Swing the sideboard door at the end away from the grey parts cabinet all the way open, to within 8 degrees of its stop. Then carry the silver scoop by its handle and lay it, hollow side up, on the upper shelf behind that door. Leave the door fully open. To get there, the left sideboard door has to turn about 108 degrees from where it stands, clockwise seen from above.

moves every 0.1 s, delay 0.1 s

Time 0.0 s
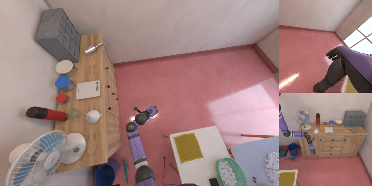C568 R522710288501600505581496559093t515490622i521603619m504605623r487605619l472601598e505647194

hold
B504500500
B515500500
B529500500
B543500500
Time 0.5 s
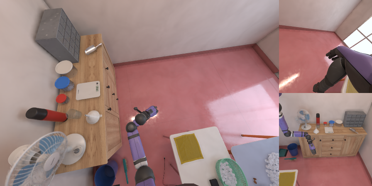C568 R522710288501600505581496559093t515490622i521603619m504605623r487605619l472601598e505647193

B553500500
B560500500
B562500501
B560500501
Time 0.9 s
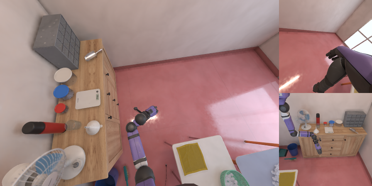C568 R522710288501600505581496559093t515490622i521603619m504605623r487605619l472601598e505647191

B554500500
B545500500
B533500500
B518500500
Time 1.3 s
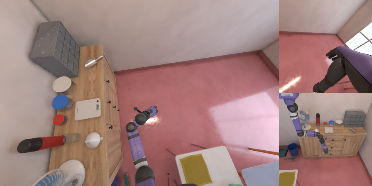C568 R522710289501600505581496559093t515490622i521603619m504605623r487605619l472601598e505647192

hold
hold
hold
hold
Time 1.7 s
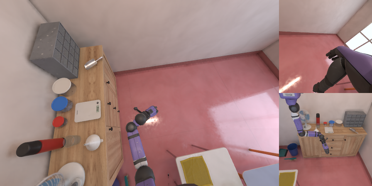C568 R522710288501600505581497559093t515490622i521603619m504605623r487605619l472601598e505647195

hold
hold
R499500500504500499500t500507500i500493502m500492500r500493500l500495503
R497500500509500498500t500512500i500489503m500488500r500488500l500492504
R494499500515500498500m500488500l500491504
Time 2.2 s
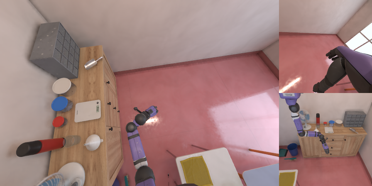C568 R522710289501600507581495559093t515491622i521602619m504604623r487604620l472601599e505647193

R490496502519499498500t500511500i500492502m500488500r500490499l501491504
R485494501523496501500t500505500i500492501m500495500r500496500
R479493500525494504500t500504500m500495500r500495500l500495502
R475494497525492508500t500502500m500497500r500496500
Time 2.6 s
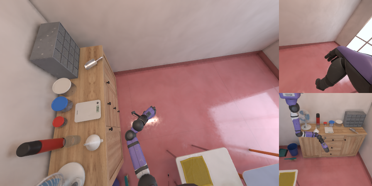C568 R518708290503595532579478557070t515505622i521590623m504589623r488591619l472590604e509647183

R470496496524490511500t500502500
R467501490520488515500t500502500
R462507486516486518500t500501500i500498501
R457515482510483518500t500506500i500496501m500497500
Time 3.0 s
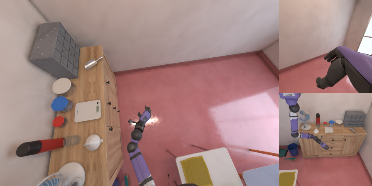C568 R505706289484578561575470558064t515507622i521586623m504586623r488587619l472587605e516645172

R452521480504481517500t500501500i499500500m500499500
R451525478498480514500i500501500
R451527477495480511500m500501500
R452529477492480508500
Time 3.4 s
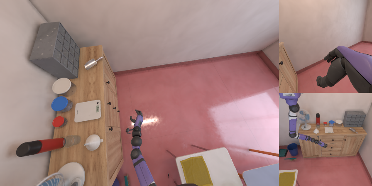C568 R484713281451565558564482575060t515510622i521585623m504585623r488587619l472587605e519644167

R452530477490479505500
R452529477489479503500
R454529477489479501500
R460526479490480499500
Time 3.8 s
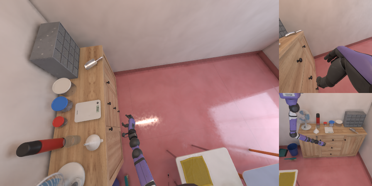C568 R463726270431565532541498591062t515509622i521586623m504586623r488587619l472587605e517645169

R466522482491481498500
R475517486493485497500
R482512490495489497500
R489507493497493498500
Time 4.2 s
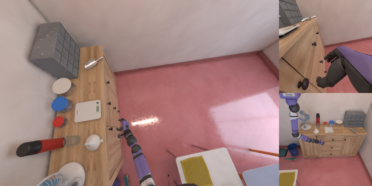C568 R448735261427568506516509598062t515509622i521586623m504586623r488587619l472587605e513646175

R494504497499496499500
R498502499499498500500
hold
R501500500
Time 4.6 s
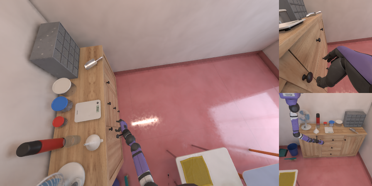C568 R445737259428570498510512599062t515509622i521586623m504586623r488587619l472587605e512646178

hold
hold
hold
R491503493t500506500i500498500m500495500r500495500l501497501
R482506485498500499500
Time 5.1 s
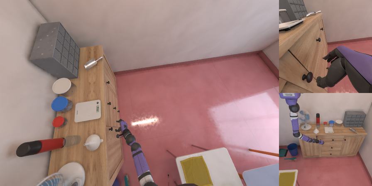C568 R445737259428570498510512599062t515509622i521586623m504586623r488587619l472587605e512647178

R476509481497500499500m500495500r500495500l500497501
R476510483497500499500i500498500m500497500r500496500l500496501
R478509488i500498500
R482508493499500500500t500501500i500498500
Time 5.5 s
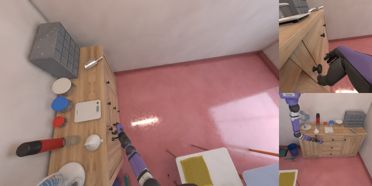C568 R436741252429570495510516598052t515515622i521583623m504580623r488581619l472583606e513647181

R488506498t500501500i500498500
R493503500
Ri500498500
hold
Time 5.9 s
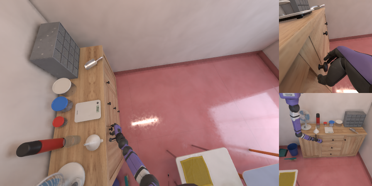C568 R431743251429570495510516598049t515516622i521581623m504579623r488580619l472581606e510647185

hold
Rt500501500i500502500m500499500
Rt501508498i500499500m500496499r500496500l500496501
Rt502519496i500492500m500493499
Rt503530491i499484499m500490498r500496500
Rt503529489i499482498m500490498r500497500l500497500
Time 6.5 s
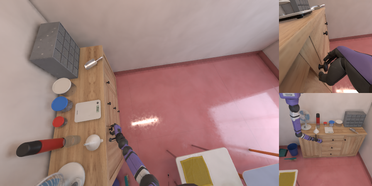C568 R431743251429570495510516598034t516528620i521576623m504576623r488577619l472578607e510647185

Rt502526489i500482496m500484497r500496500l500497500
Rt500520492m501484496r500492500l500492500
R505501499t498515494i500485496m501482495
R510502499500501499500i499489497r500495500
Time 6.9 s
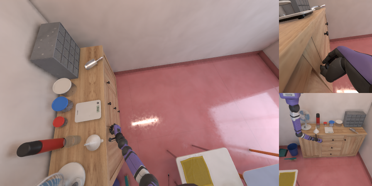C568 R430743251429570495509516598014t519540617i522566622m504572623r488571619l472572607e510647186

R516502499500503500500t498517493i499488497m501481494r500495500l500495500
R527502499500506500500t497518492m501481494
R538502499500508500500
R544503498500511501500t497519491r500495499
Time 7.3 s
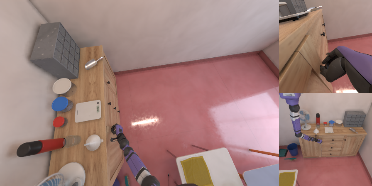C568 R436743252429570500515515598013t519540618i522564622m504571623r488566620l472566607e512647184

R548503496500513502500
R556503493500515501500
R560503490500516501500t497518491i499492498m501481493r501494498
R559503487500516501500
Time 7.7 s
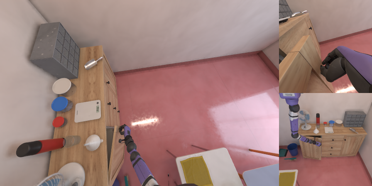C568 R456743251429569514533515593011t518540618i522562622m504571624r487565620l472566607e519645175

R557503484500516501500
R557504480500516501500
R556504478500516501500
R555504475499516501500
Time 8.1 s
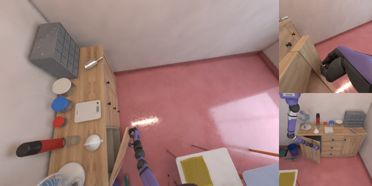C568 R480743246433568530553515584011t518540618i522562622m504570624r487565619l472566607e526642164

R554504472499516500500
R552504469499516500500t496518492i499493498m501481493r501496499
R550504466499516501500
R548504464499515501500
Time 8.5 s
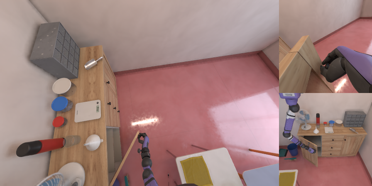C568 R502743235441568544570515570011t518539618i521561622m504570623r487564619l472566607e528637152

R546504461499515500500
R544504459499516500500
R541504457499516500500t495519491i499495498m501481492
R538504455499516500500
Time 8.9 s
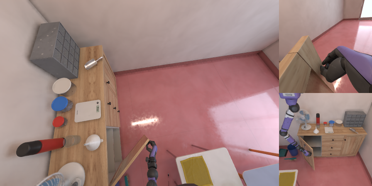C568 R521742219452568556584516552011t518539618i521561621m504570623r487564619l472566607e528633143

R536504453498516500500
R533504452498515500500t494518492r501496499
R531505450498515500500
R528505449498516500500
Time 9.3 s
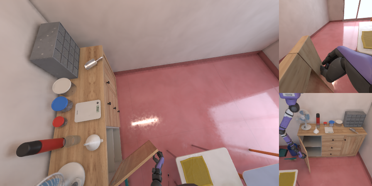C568 R535742200465569564593516533011t518539618i521561621m504569623r487564619l472566607e524628135

R526505447497516500500t501522489i499492498m500487496
R522505446497516500500
R520505445496516499500
R516505446496516500500
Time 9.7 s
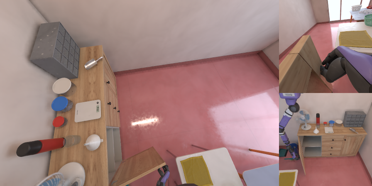C568 R546742178480571567598517511011t519539618i521560621m503569624r488564619l472566607e519625130

R514505446495516500500
R511505444495516500500
R508505444494516501500
R505505448494515501500
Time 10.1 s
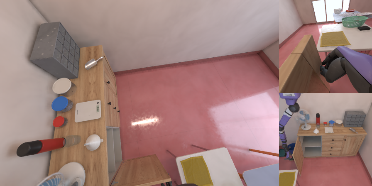C568 R550742154495575566598517489011t519539618i521560621m503569624r488563619l472566607e513624127

R503505453495514501500
R501506461495512501500
R500506468495510501500
R500506477496508501500
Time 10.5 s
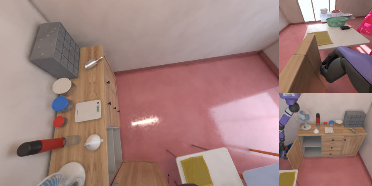C568 R550742134504579561594517472011t519538618i521559621m503569624r488561618l472566607e508623126

R501506486497506500500
R502506495
hold
hold
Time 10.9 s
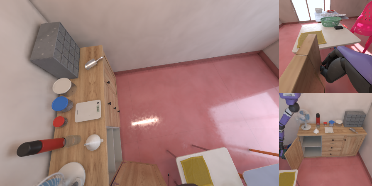C568 R550742128507580559593517466011t519539618i521559621m503569624r488561618l472566607e506623126

hold
R503506502t500511496i500497499m501493498
Rt500500501i500499500m500499500
R503506501t500499500i500502500m500502500r500502500l500502500
Rt499498500i500503500m499503500r500504500l500503500
R501505501t499498500i500504500m500505500r500505500l500505500
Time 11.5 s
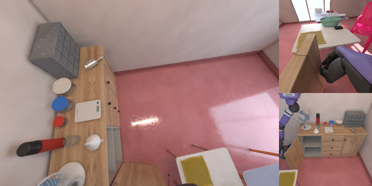C568 R550742128507581559592517466013t520536618i522560621m504570624r488561618l472566607e506624126

R501504500t496490502i500510501m500507499r500511501l501507500
R500503499t493478504i500522502m500512499r500515501l500514499
R500503499t491474504i499524501m500510499r500513501l501511499
R500501499t491475502i499513501m500506500r499512500l500509499
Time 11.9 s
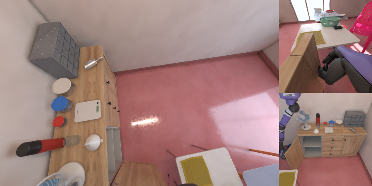C568 R550743127508581558592517465032t520527619i522571623m503577623r488571619l472575607e506625128

R500500498t497491501i499502500l500505499
R499498493499501501500t500501500
R498496489t502506501
R498489481t502505500
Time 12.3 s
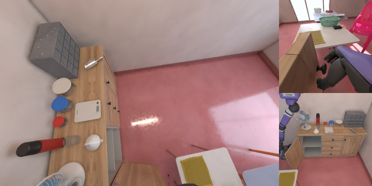C568 R550743126508581558592517464061t513507622i521583623m503584623r487583619l472584606e506625128

R498481478501499499500
R500467477503495495500
R502455483504490491500
R503446492505485488500
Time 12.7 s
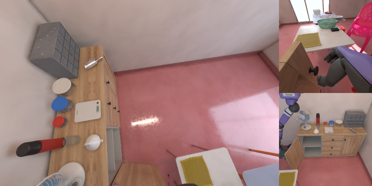C568 R549735118508580559593515467056t515512622i521583623m503584623r487583619l472585606e505620122

R503442501505482485500
R504444515505479483500
R504449528506477481500
R505458542506477481500
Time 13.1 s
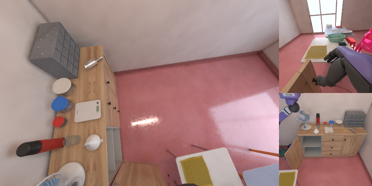C568 R551711118508575566600496492056t515512622i521583623m503584623r487583619l472585606e504608112

R504468553507479481500
R504476558507481482500
R504482562507483483500
R503485562508485485500
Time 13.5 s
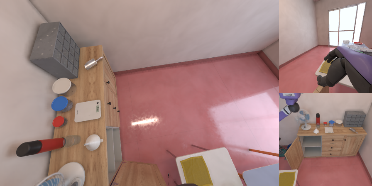C568 R553697138506568573593469521056t515512622i521583623m503583623r487583619l472585606e507605110

R502487562508487487500
R500488562507488488500
R500487560507489488500
R498486560507490488500
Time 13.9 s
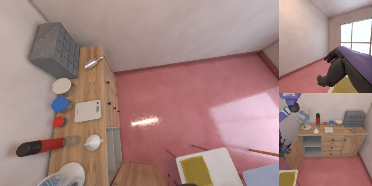C568 R554691164503559580579449535056t515512622i521583623m503583623r487583619l472585606e514607112

R496486561506491489500
R494486560505492490500
R493486560505493490500
R491486559505494490500
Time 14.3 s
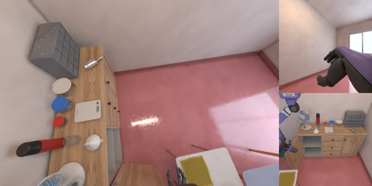C568 R553685190501552585564434540056t515512622i521583623m503583623r487583619l472585606e524609115

R488485558505495491500
R487485552504496492500
R487487545502497493500
R489489535501498495500
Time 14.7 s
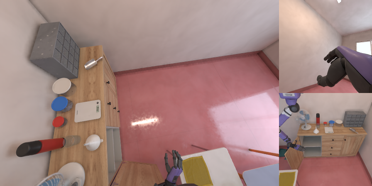C568 R548678215501546589551424539056t515512622i521583623m503583623r487583619l472585606e532614121

R490491526501498496500
R494495514
R498498505501500499500
hold
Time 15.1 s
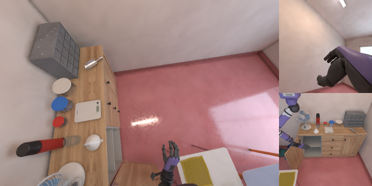C568 R545675226501545589545420540056t515512622i521583623m503583623r487583619l472585606e537616125

hold
hold
hold
R500501499
hold
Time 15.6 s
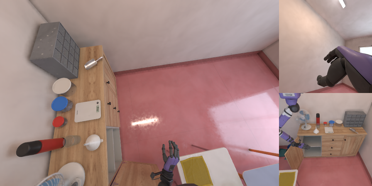C568 R545675226502545590545420539056t515512622i521583623m503583623r487583619l472585606e536616125

hold
R501500500
hold
hold
R499500501
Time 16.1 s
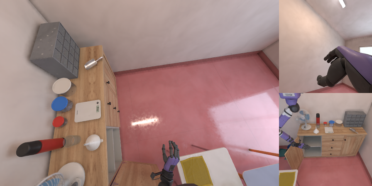C568 R545675226502545590545420539056t515512622i521583623m503583623r487583619l472585606e537616125

R498500505
R496500514500501499500
R493500524500502497500
R489499534500503496500
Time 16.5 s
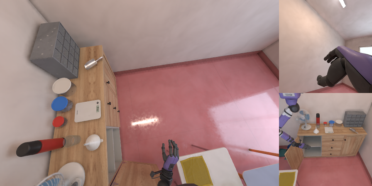C568 R544675229502545589545420539056t515512622i521583623m503583623r487583619l472585606e537617126

R486498542500504496500
R481496550500504495500
R476494556499504495500
R471490559498504495500
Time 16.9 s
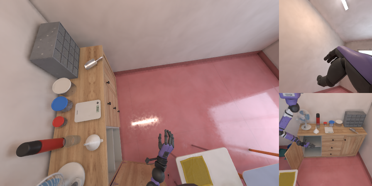C568 R539674246510544589542417537056t515512622i521583623m503583623r487583619l472585606e535626135

R466486561497503495500
R462483560496503495500
R459479559496501496500
R455475555495500496500
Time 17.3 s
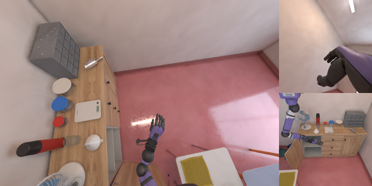C568 R525669272518547587537415538056t515512622i521583623m503583623r487583619l472585606e530637152

R454472550495499496500
R454470545495497496500
R456470539496496496500
R459471532496496496500
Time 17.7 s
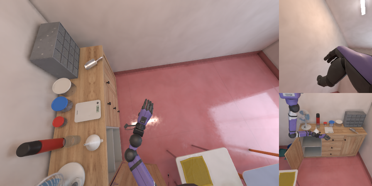C568 R506658294519552583532416545056t515512622i521583623m503583623r487583619l472585606e521644169

R464473526497496496500
R470475520498496497500
R477480514498496498500
R484486509499497498500
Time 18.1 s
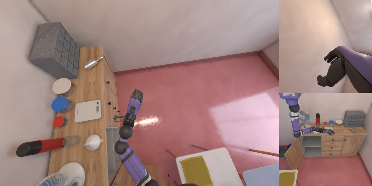C568 R491647306517555582525417550056t515512622i521583623m503583623r487583619l472585606e512647181

R492493504
hold
R500500500
hold
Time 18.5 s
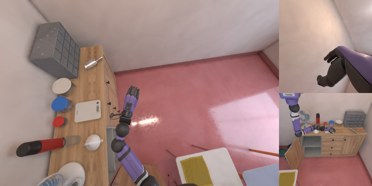C568 R486643308516555582522417552056t515512622i521583623m503583623r487583619l472585606e510647184

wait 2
B506500500
B517500500
B529500500
B539500500
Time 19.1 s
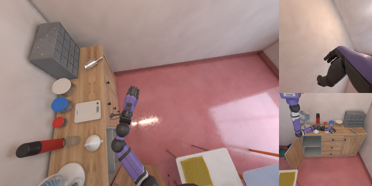C568 R486643308516555582522417552056t515512622i521583623m503583623r487583619l472585606e510647184

B548500500
B556500500
B562500500
B566499500
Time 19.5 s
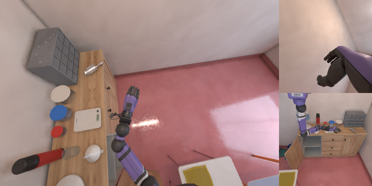C568 R486643308516555582522417552056t515512622i521583623m503583623r487583619l472585606e510647184

B568499500
B569500500
B567501500
B564500500
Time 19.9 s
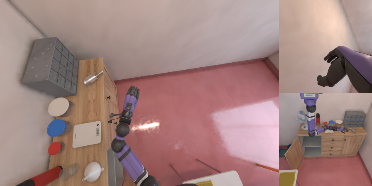C568 R486643308516555582522417552056t515512622i521583623m503583623r487583619l472585606e510647184

B559499500
B553500500
B545500500
B536500500
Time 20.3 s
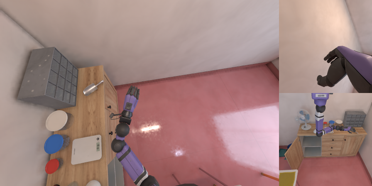C568 R486643308516555582522417551056t515512622i521583623m503583623r487583619l472585606e510647184

B526500500
B515500500
hold
hold
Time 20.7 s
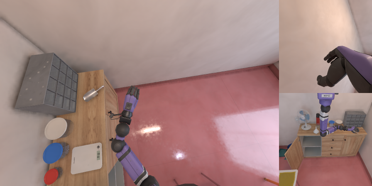C568 R486643308516555582522417551056t515512622i521583623m503583623r487583619l472585606e510647184

hold
hold
hold
R500501500
R500503500e500503500
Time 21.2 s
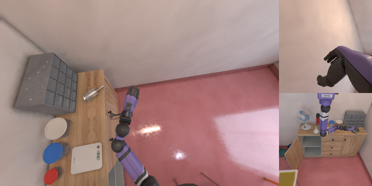C568 R486643308516555582522417552056t515512622i521583623m503583623r487583619l472585606e510647184

R500507500e500508500
R500512500e500513500
R500516500e500517500
R500520500e500520500
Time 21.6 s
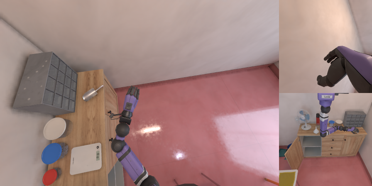C568 R486643308516555582522417552056t515512622i521583623m503583623r487583619l472585606e510647184

R500524500e500521500
R500526500e500521499
R500525500e500521500
R500522500e500521500
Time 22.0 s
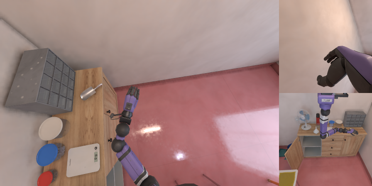C568 R486644308516555582522417552056t515512622i521583623m503583623r487583619l472585606e510647184

R500520500e500521500
R500520500e500521500
R500521500e500521500
R500521500e500521500
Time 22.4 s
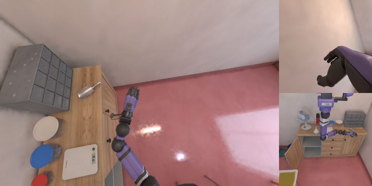C568 R486644308516555582522417552056t515512622i521583623m503583623r487583619l472585606e510647184

R500521500e500521500
R500520500e500521500
R500520500e500521500
R500521500e500521500
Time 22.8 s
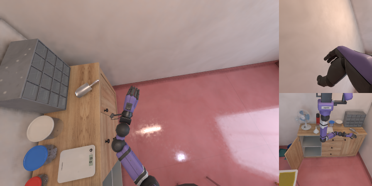C568 R486645308516555582522417552056t515512622i521583623m503583623r487583619l472585606e510647184

R500521500e500521500
R500521500e500521500
R500520500e500521500
R500521500e500521500
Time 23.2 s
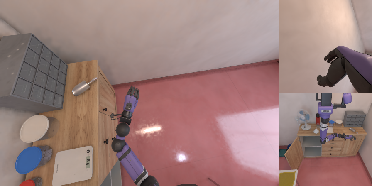C568 R486645308516555582522417552056t515512622i521583623m503583623r487583619l472585606e510647184

R500520500e500521500
R500520500e500521500
R500520500e500521500
R500522500e500521500
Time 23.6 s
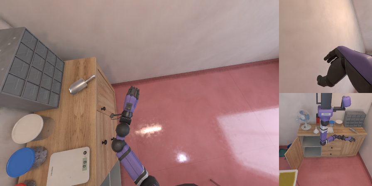C568 R486644308516555582522417552056t515512622i521583623m503583623r487583619l472585606e510647184

R500522500e500521500
R500521500e500521500
R500521500e500521500
R500521500e500521500
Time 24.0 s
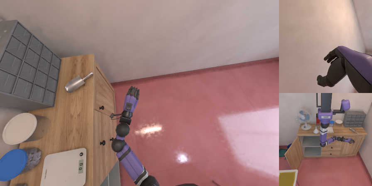C568 R486644308516555582522417552056t515512622i521583623m503583623r487583619l472585606e510647184

R500520500e500521500
R500517500e500521500
R500514500e500520501
R500509500e500514500
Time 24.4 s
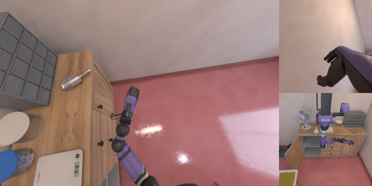C568 R486644308516555582522417552056t515512622i521583623m503583623r487583619l472585606e510647184

R500505500e500506500
hold
R500501500
hold
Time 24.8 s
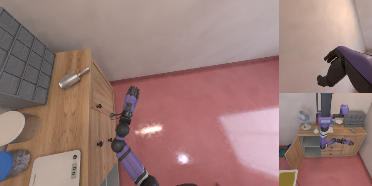C568 R486643308516555582522417552056t515512622i521583623m503583623r487583619l472585606e510647184

hold
R493498506499500498500t500504500i500498500m501495500r500495500l500496501
R484495514497500497500
R474491522495501495500l500496501
R468489526494501493500t500502500i500499500
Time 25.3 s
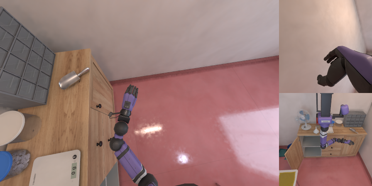C568 R483642311517556581520418553051t515515622i521582623m504580623r487580619l472582606e507647188

R461486529492500492500i500498500
R455483532491499490500
R451480532490497488500
R449480530489496486500
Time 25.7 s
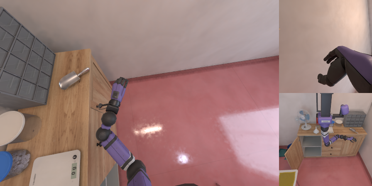C568 R468636323525562574510422562047t515517622i521580623m504579623r487579619l472580607e492645204

R449482526488494483500i500499500
R447484524488493481500i500504500
R448487519489492479500t500504499i500502500m500498499
R449489515489491479500t499500500i500501500m500499500
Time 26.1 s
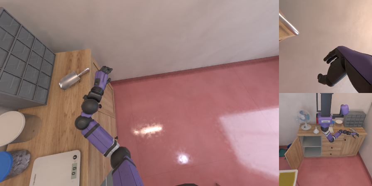C568 R447629335535567566487434574047t515517622i521580623m504579623r487578619l472580607e473635220

R450492510487490479500t500499500
R451491507486490480500t500498500
R450490503485489482500t500499500i500499500
R452489499484489485500
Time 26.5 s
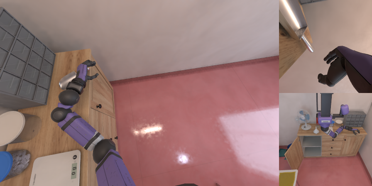C568 R426625339547566559459457581047t515517622i521581623m504578623r487578619l472580607e457621229

R459489496484490488500
R467489495486491491500
R475491495489492494500i500499499
R482493495491494496500
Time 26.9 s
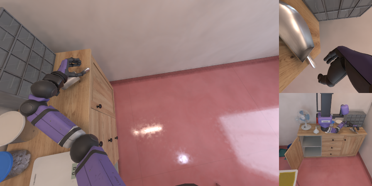C568 R408620338552569551442484580047t515517622i521580623m504578623r487578619l472580607e444604235

R489495496494496498500t500504500i500502500m500499500
R494497498t500500501i500499500m500500499
R499500499499500500500t500499500
Rt500498500
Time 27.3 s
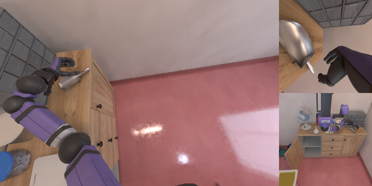C568 R402618337551571548436494577045t515519622i521581623m504577623r487578619l472580607e440597237

hold
hold
R503509503
R506519506501500501500
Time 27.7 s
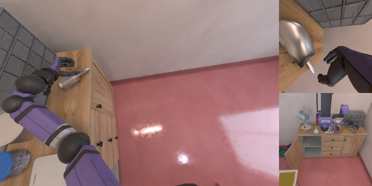C568 R402618336551571548437494577046t515517622i521578623m504578622r487578619l472580607e440597237

R508526508
R509527508
R506524507
R505520506
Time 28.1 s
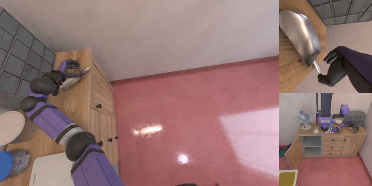C568 R405627339551571548437493577046t515517622i521578623m504578622r487578619l472580607e444602237

R504514504
R502508503
R501503501
hold
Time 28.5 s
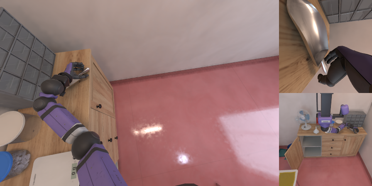C568 R407634341551571548437493577046t515517622i521578623m504578622r487578619l472580607e446605237

hold
R501501501
R501502503
R501502503
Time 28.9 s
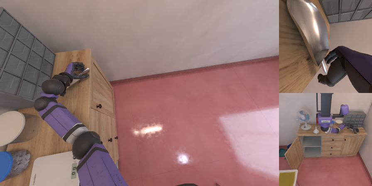C568 R407634342551571548437493577046t515517622i521578623m504578622r487578619l472580607e446605237

hold
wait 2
Rt500505500i500495500m500496500r500495500l500495501
hold
Rl500495501
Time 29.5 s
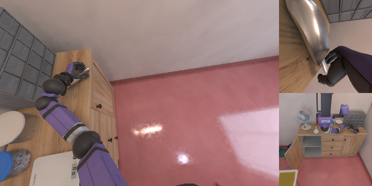C568 R408634342551571548437493577045t515517622i521578623m504577622r487578619l472579607e447605238

Rt500504500i500497500m500496500r500496500l500494500
Rt500504500i500497500m500496500r500496500
Rt500504500i500497500r500496500l500495500
Rt500504500i500497500m500496500r500496500l500493500
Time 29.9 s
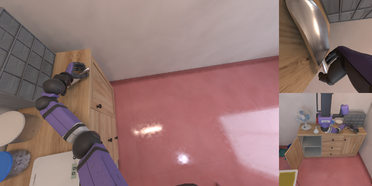C568 R408634342551571548437493577034t515523622i521572623m504572622r487572619l472572608e447605238

Rt500504500i500497501m500496501r500496500
Rt500505500r500496500l500494500
Rt500505500i500495500m499496500r500496500l501495500
Rt500505500i500491499m499494500r500496500l500496500
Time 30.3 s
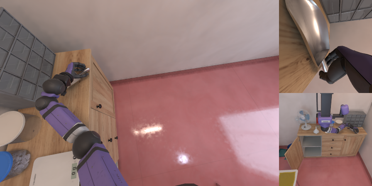C568 R408634342551571548437493577026t515528622i521569623m505567623r487567619l472565608e447605238

Rt500505500i500491499m500494500r500496500l500496500
Rt500502500m500497500r500496500l500496500
Rt500502499i500501500r500494500l500498500
Rt501516494i500495499m500496498
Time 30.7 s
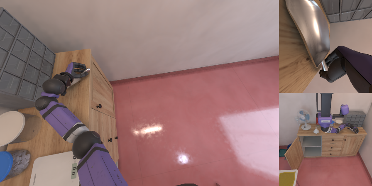C568 R408634342551571548437493577017t515530623i521561622m504563624r487562619l472560608e447605238

Rt503528487i500488496m501492496
Rt505535482i499481494m501489495
Rt504533483m501488495
Rm500487495
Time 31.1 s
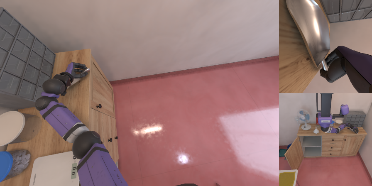C568 R408635342551571548437493577013t516534621i521560622m504564623r487558619l472559608e447605238

hold
hold
hold
hold
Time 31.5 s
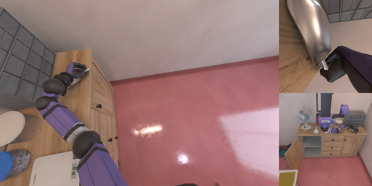C568 R408635342551571548437493577013t516534621i520560622m503563623r487557619l472559608e447605238

hold
R500499500
R500499501
hold
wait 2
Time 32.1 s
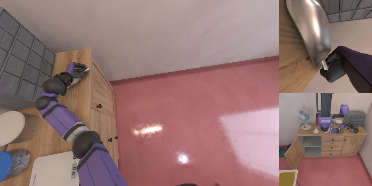C568 R408634342551571548437493577013t516534622i520560622m503563623r487557619l472559608e447605238

Rt503532483r501490496l502495499
hold
Rr501491496l502495499
Rr502490494l502496499
Rm502490496r502488493
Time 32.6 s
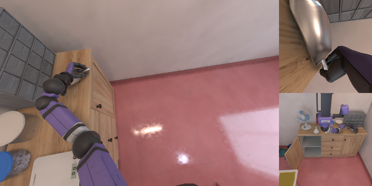C568 R408634342551571548437493577013t517533622i520560622m503562623r488552617l474554607e447605238

Rt501532483r502488493l501499500
Rt499532483r501489494
Rm501490496r500505503
Rm501489495l500501500
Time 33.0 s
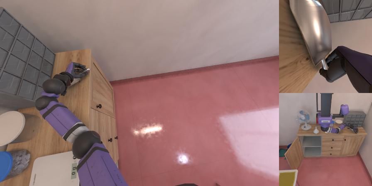C568 R408634342551571548437493577013t517533622i520560622m504562623r489540610l475552606e447605238

Rt502532483m501488495
Rt503532483m501487495r499506503l499501500
Rt505531483m500486494r498508504
R499499500t505532483r497511505
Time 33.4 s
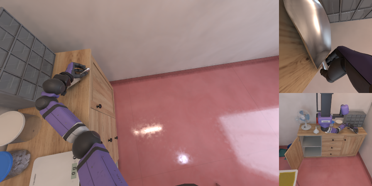C568 R408634342551571548437493577013t515534621i520560622m505564623r489545613l475553607e447605238

R500496500
R501492499r500502501
R502488499r501501501
R502486499r502497499
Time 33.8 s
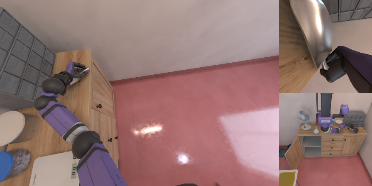C568 R408633342551571548437493577013t516534621i520560622m504564623r487550616l474553607e446604238

R502485499t502532483m501488495r502496499
R502487499t501532483m501489495
R502490499t500532483r500498500
R501492500t499532483m500490496r499501501
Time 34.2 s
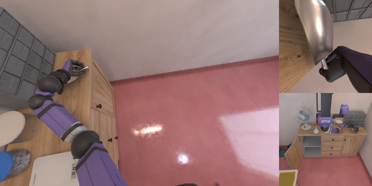C568 R409627342551571549437493577013t519533622i520560622m504562622r490546614l474553607e446604238

hold
R500498500
hold
hold
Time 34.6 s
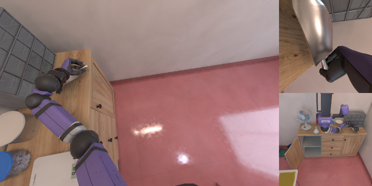C568 R409625342551571549437493577013t517534622i519560622m503562623r489545614l474553607e446603238

R504499502499497499500
R509497504498495496500
R516496506496492494500
R520495507495489493500
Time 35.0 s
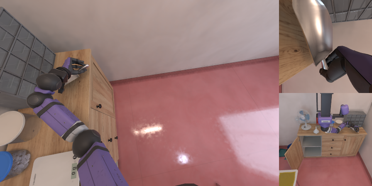C568 R412624343551570550433497574013t517534622i519560622m503562623r489545614l474553607e447604239

R530495508495486492500
R540496507495483492500
R547498502495483494500
R550500495497484496500
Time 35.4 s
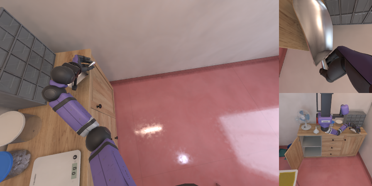C568 R425622346547569556418510557013t517534622i519560622m503562623r489545614l474553607e455610242

R549506486498486498500
R548513478499488498500
R541522470500491498500
R532528464500494497500
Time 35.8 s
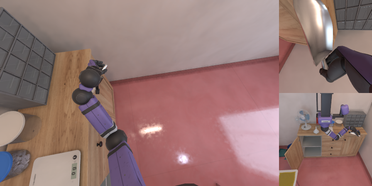C568 R445626339538568563409514539013t517534622i519560622m503562623r489545614l474553607e471623239

R522529464500497497500
R514526470500498498500
R509521477500499499500
R508516482
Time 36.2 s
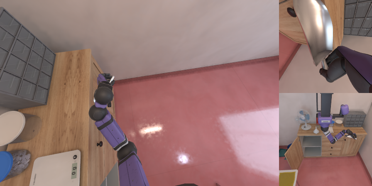C568 R454637324537566565408517535013t517534622i519560622m503562623r489545614l474553607e483636225

R504509488500500500500
R502505494
R501502498500500499500
hold
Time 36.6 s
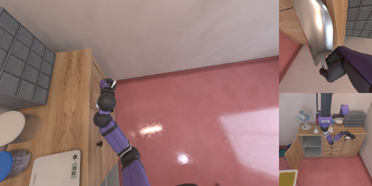C568 R456641320537566565408517535013t517534622i519560622m503562623r489545614l474553607e487640218

R499500501
hold
hold
B499500500
B494500500
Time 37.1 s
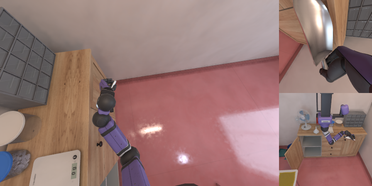C568 R455641320537566566408518535013t517534622i519560622m503562623r489545614l474553607e486640218

B486500500
B476500500
B466500500
B457500500
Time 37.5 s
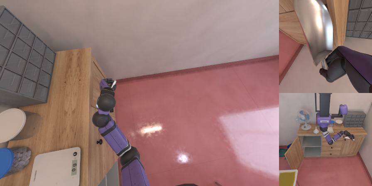C568 R455641320538566566408518535013t517534622i519560622m503562623r489545614l474553607e486640218

B449500500
B442500499
B437500499
B433500500
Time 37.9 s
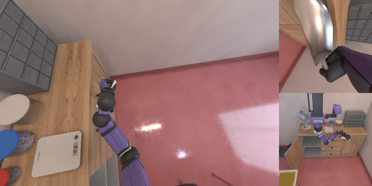C568 R455641320538566565408518535013t517534622i519560622m503562623r489545614l474553607e486640218

B431500500
B430500499
B430500499
B433500500
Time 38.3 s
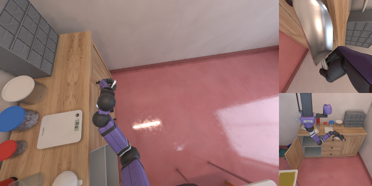C568 R455641320537566565408518535013t517534622i519560622m503562623r489545614l474553607e486640218

B437500500
B442500500
B448500500
B456500500
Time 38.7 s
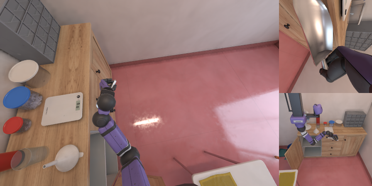C568 R455641320537566565408518535013t517534622i519560622m503562623r489545614l474553607e486640218

B465500499
B475500499
B484500500
hold
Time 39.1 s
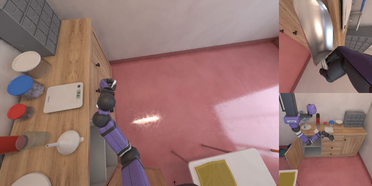C568 R455641320537566565408518535013t517534622i519560622m503562623r489545614l474553607e486640218

hold
hold
hold
hold
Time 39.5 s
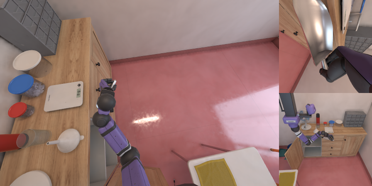C568 R455641320537566566408518535013t517534622i519560622m503562623r489545614l474553607e486640218

hold
hold
R499506493
R499513484
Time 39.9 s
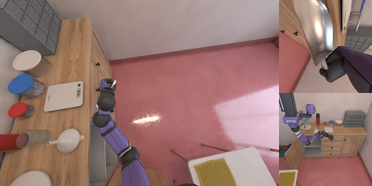C568 R455641320537566566408518535013t517534622i519560622m503562623r489545614l474553607e486640218

R500520474
R500525467
R500530459500499499500
R500532453
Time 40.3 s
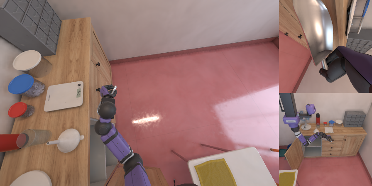C568 R455648310538566565408518535013t517534622i519560622m503562623r489545614l474553607e492644208

R500533450499498500500
R500532450499498500500
R498532450499497500500
R496533450499496500500
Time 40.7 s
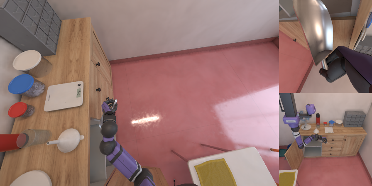C568 R455662290537565566407519532013t517534622i519560622m503562623r489545614l474553607e505647190

R494534451499494500500
R492534452499492500500
R488535454499491501500
R483536456499489501500
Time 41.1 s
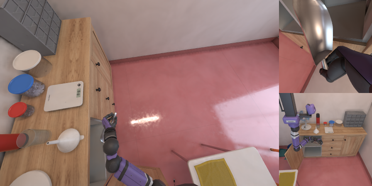C568 R452676269532566569405520525013t517534622i519560622m503562623r489545614l474553607e522646179

R475536460499488501500
R468535465499487501500
R462534470499487501500
R460534473499487501500
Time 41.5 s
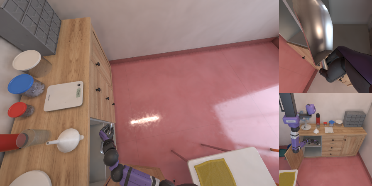C568 R442691252519566573402519508013t517534622i519560622m503562623r489545614l474553607e530644181

R460535475500487501500
R460536476500486500500
R457533478500486501500
R453529480500487502500
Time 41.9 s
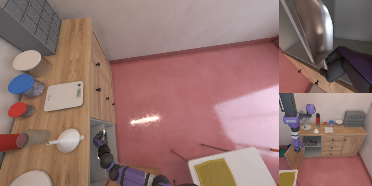C568 R425707241505565575402519490013t517534622i519560622m503562623r489545614l474553607e524646185

R450522484499489502500
R449515489499491502500
R457514493499494503500
R469516496499496502500
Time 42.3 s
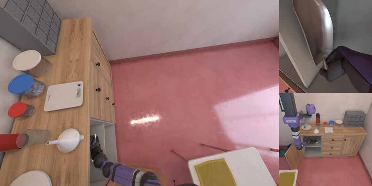C568 R404717235491565575405517474013t517534622i519560622m503562623r489545614l474553607e508647188

R485518497
R495516499500500500500
R501511500
R502506500
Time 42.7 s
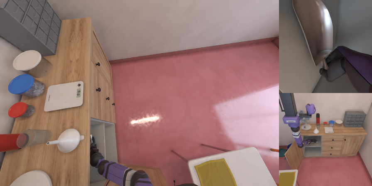C568 R395724233488565575405515471013t517534622i519560622m503562623r489545614l474553607e498647189

Rr499505501
Rr499507502
Rr499508502
R500500500r499508503
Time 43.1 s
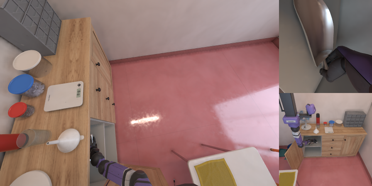C568 R396725233488565575405515471013t517534622i519560622m503563623r488547614l474553607e498647189

Rt496511495i500499500m500506500r498513505l500505501
Rt492484500i499506501m500506499r500510503l500509501
Rt493482501i498506501m501506499r501510502l500509501
Rt497480501i497506500m501506498r502507500l501509501
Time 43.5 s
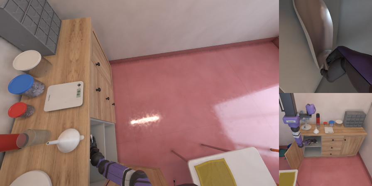C568 R396725233488565575405515471017t513533621i519563623m503567623r487558618l474557607e498647189

Rt499491500i499506500m500509500r501509501l501509500
Rt499498499i502506500m500511500r500511502l501509500
Rt498500499i503506500m500507501r499512502l500509500
Ri503506500r499511501l499509499
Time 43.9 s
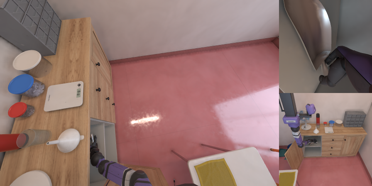C568 R396725233488565575405515471043t509516622i518570623m503576622r489568619l475568608e498647189

Rt499500500i502507500r499509500l498509499
Ri501506500l498508499
hold
hold
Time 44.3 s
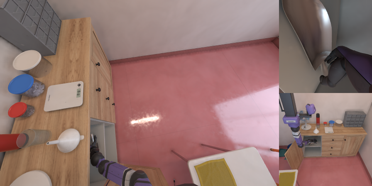C568 R396725233488565575405515471048t508516621i521578623m504580622r488579619l473579607e498647189

hold
Rl500501500
hold
R500500501
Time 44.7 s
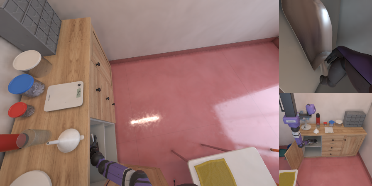C568 R396725233488565575405515471049t508516621i521580623m504580622r488580619l473581606e498647189

hold
hold
hold
hold
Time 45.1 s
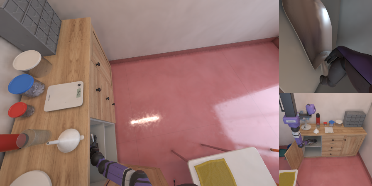C568 R396725234488565575405515471049t508516621i521580623m504580622r488580619l472582606e498647189

hold
hold
hold
R499494498
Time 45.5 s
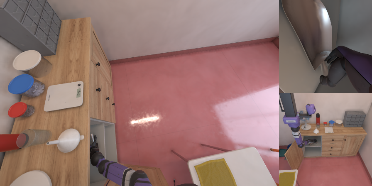C568 R396725234488565575405515471049t508516621i521580623m504580622r488580619l472582606e498647189

R499487495
R500480492
R503475491
R513471493
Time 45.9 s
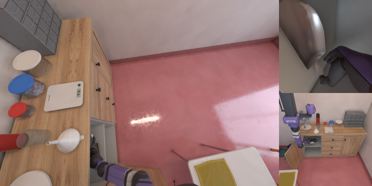C568 R396719231488565575405515471049t508516621i521580623m504580622r488580619l473582606e500647189

R525469495500500501500
R538473499501499501500
R546477502501498501500
R549480504
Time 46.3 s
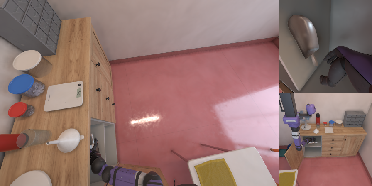C568 R407707230486565575406514470049t508516621i521580623m504580622r488580619l472582606e514647187

R550482504
R548485504
R544487504500501499500
R537489503
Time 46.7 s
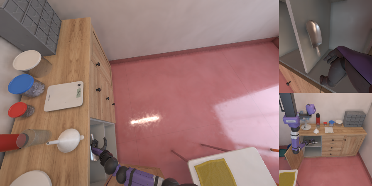C568 R428700231485565575406514469049t508516621i521580623m504580622r488580619l472582606e535643183

R529490502500502499500
R521493501
R514496500
R507498500
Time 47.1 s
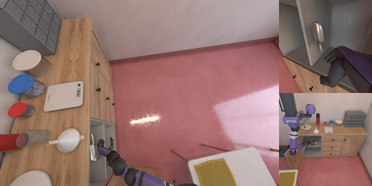C568 R440696231488565575405515471049t508516621i521580623m504580622r488580619l472582606e546638177

hold
hold
hold
hold
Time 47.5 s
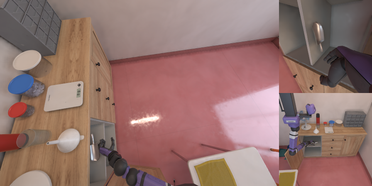C568 R441695231488565575405515471049t508516621i521580623m504580622r488580619l472582606e548637176

hold
hold
hold
hold
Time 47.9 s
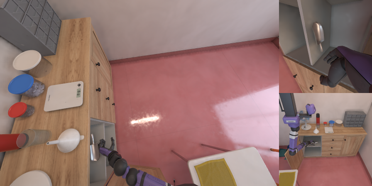C568 R441696231488565575405515471049t508516621i521580623m504580622r488580619l472582606e548637176

hold
hold
hold
hold
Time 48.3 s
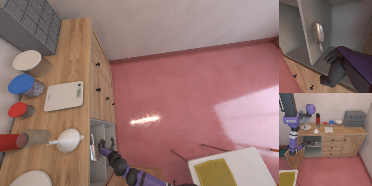C568 R441696231488565575405515471049t508516621i521580623m504580622r488580619l472582606e548637176

done
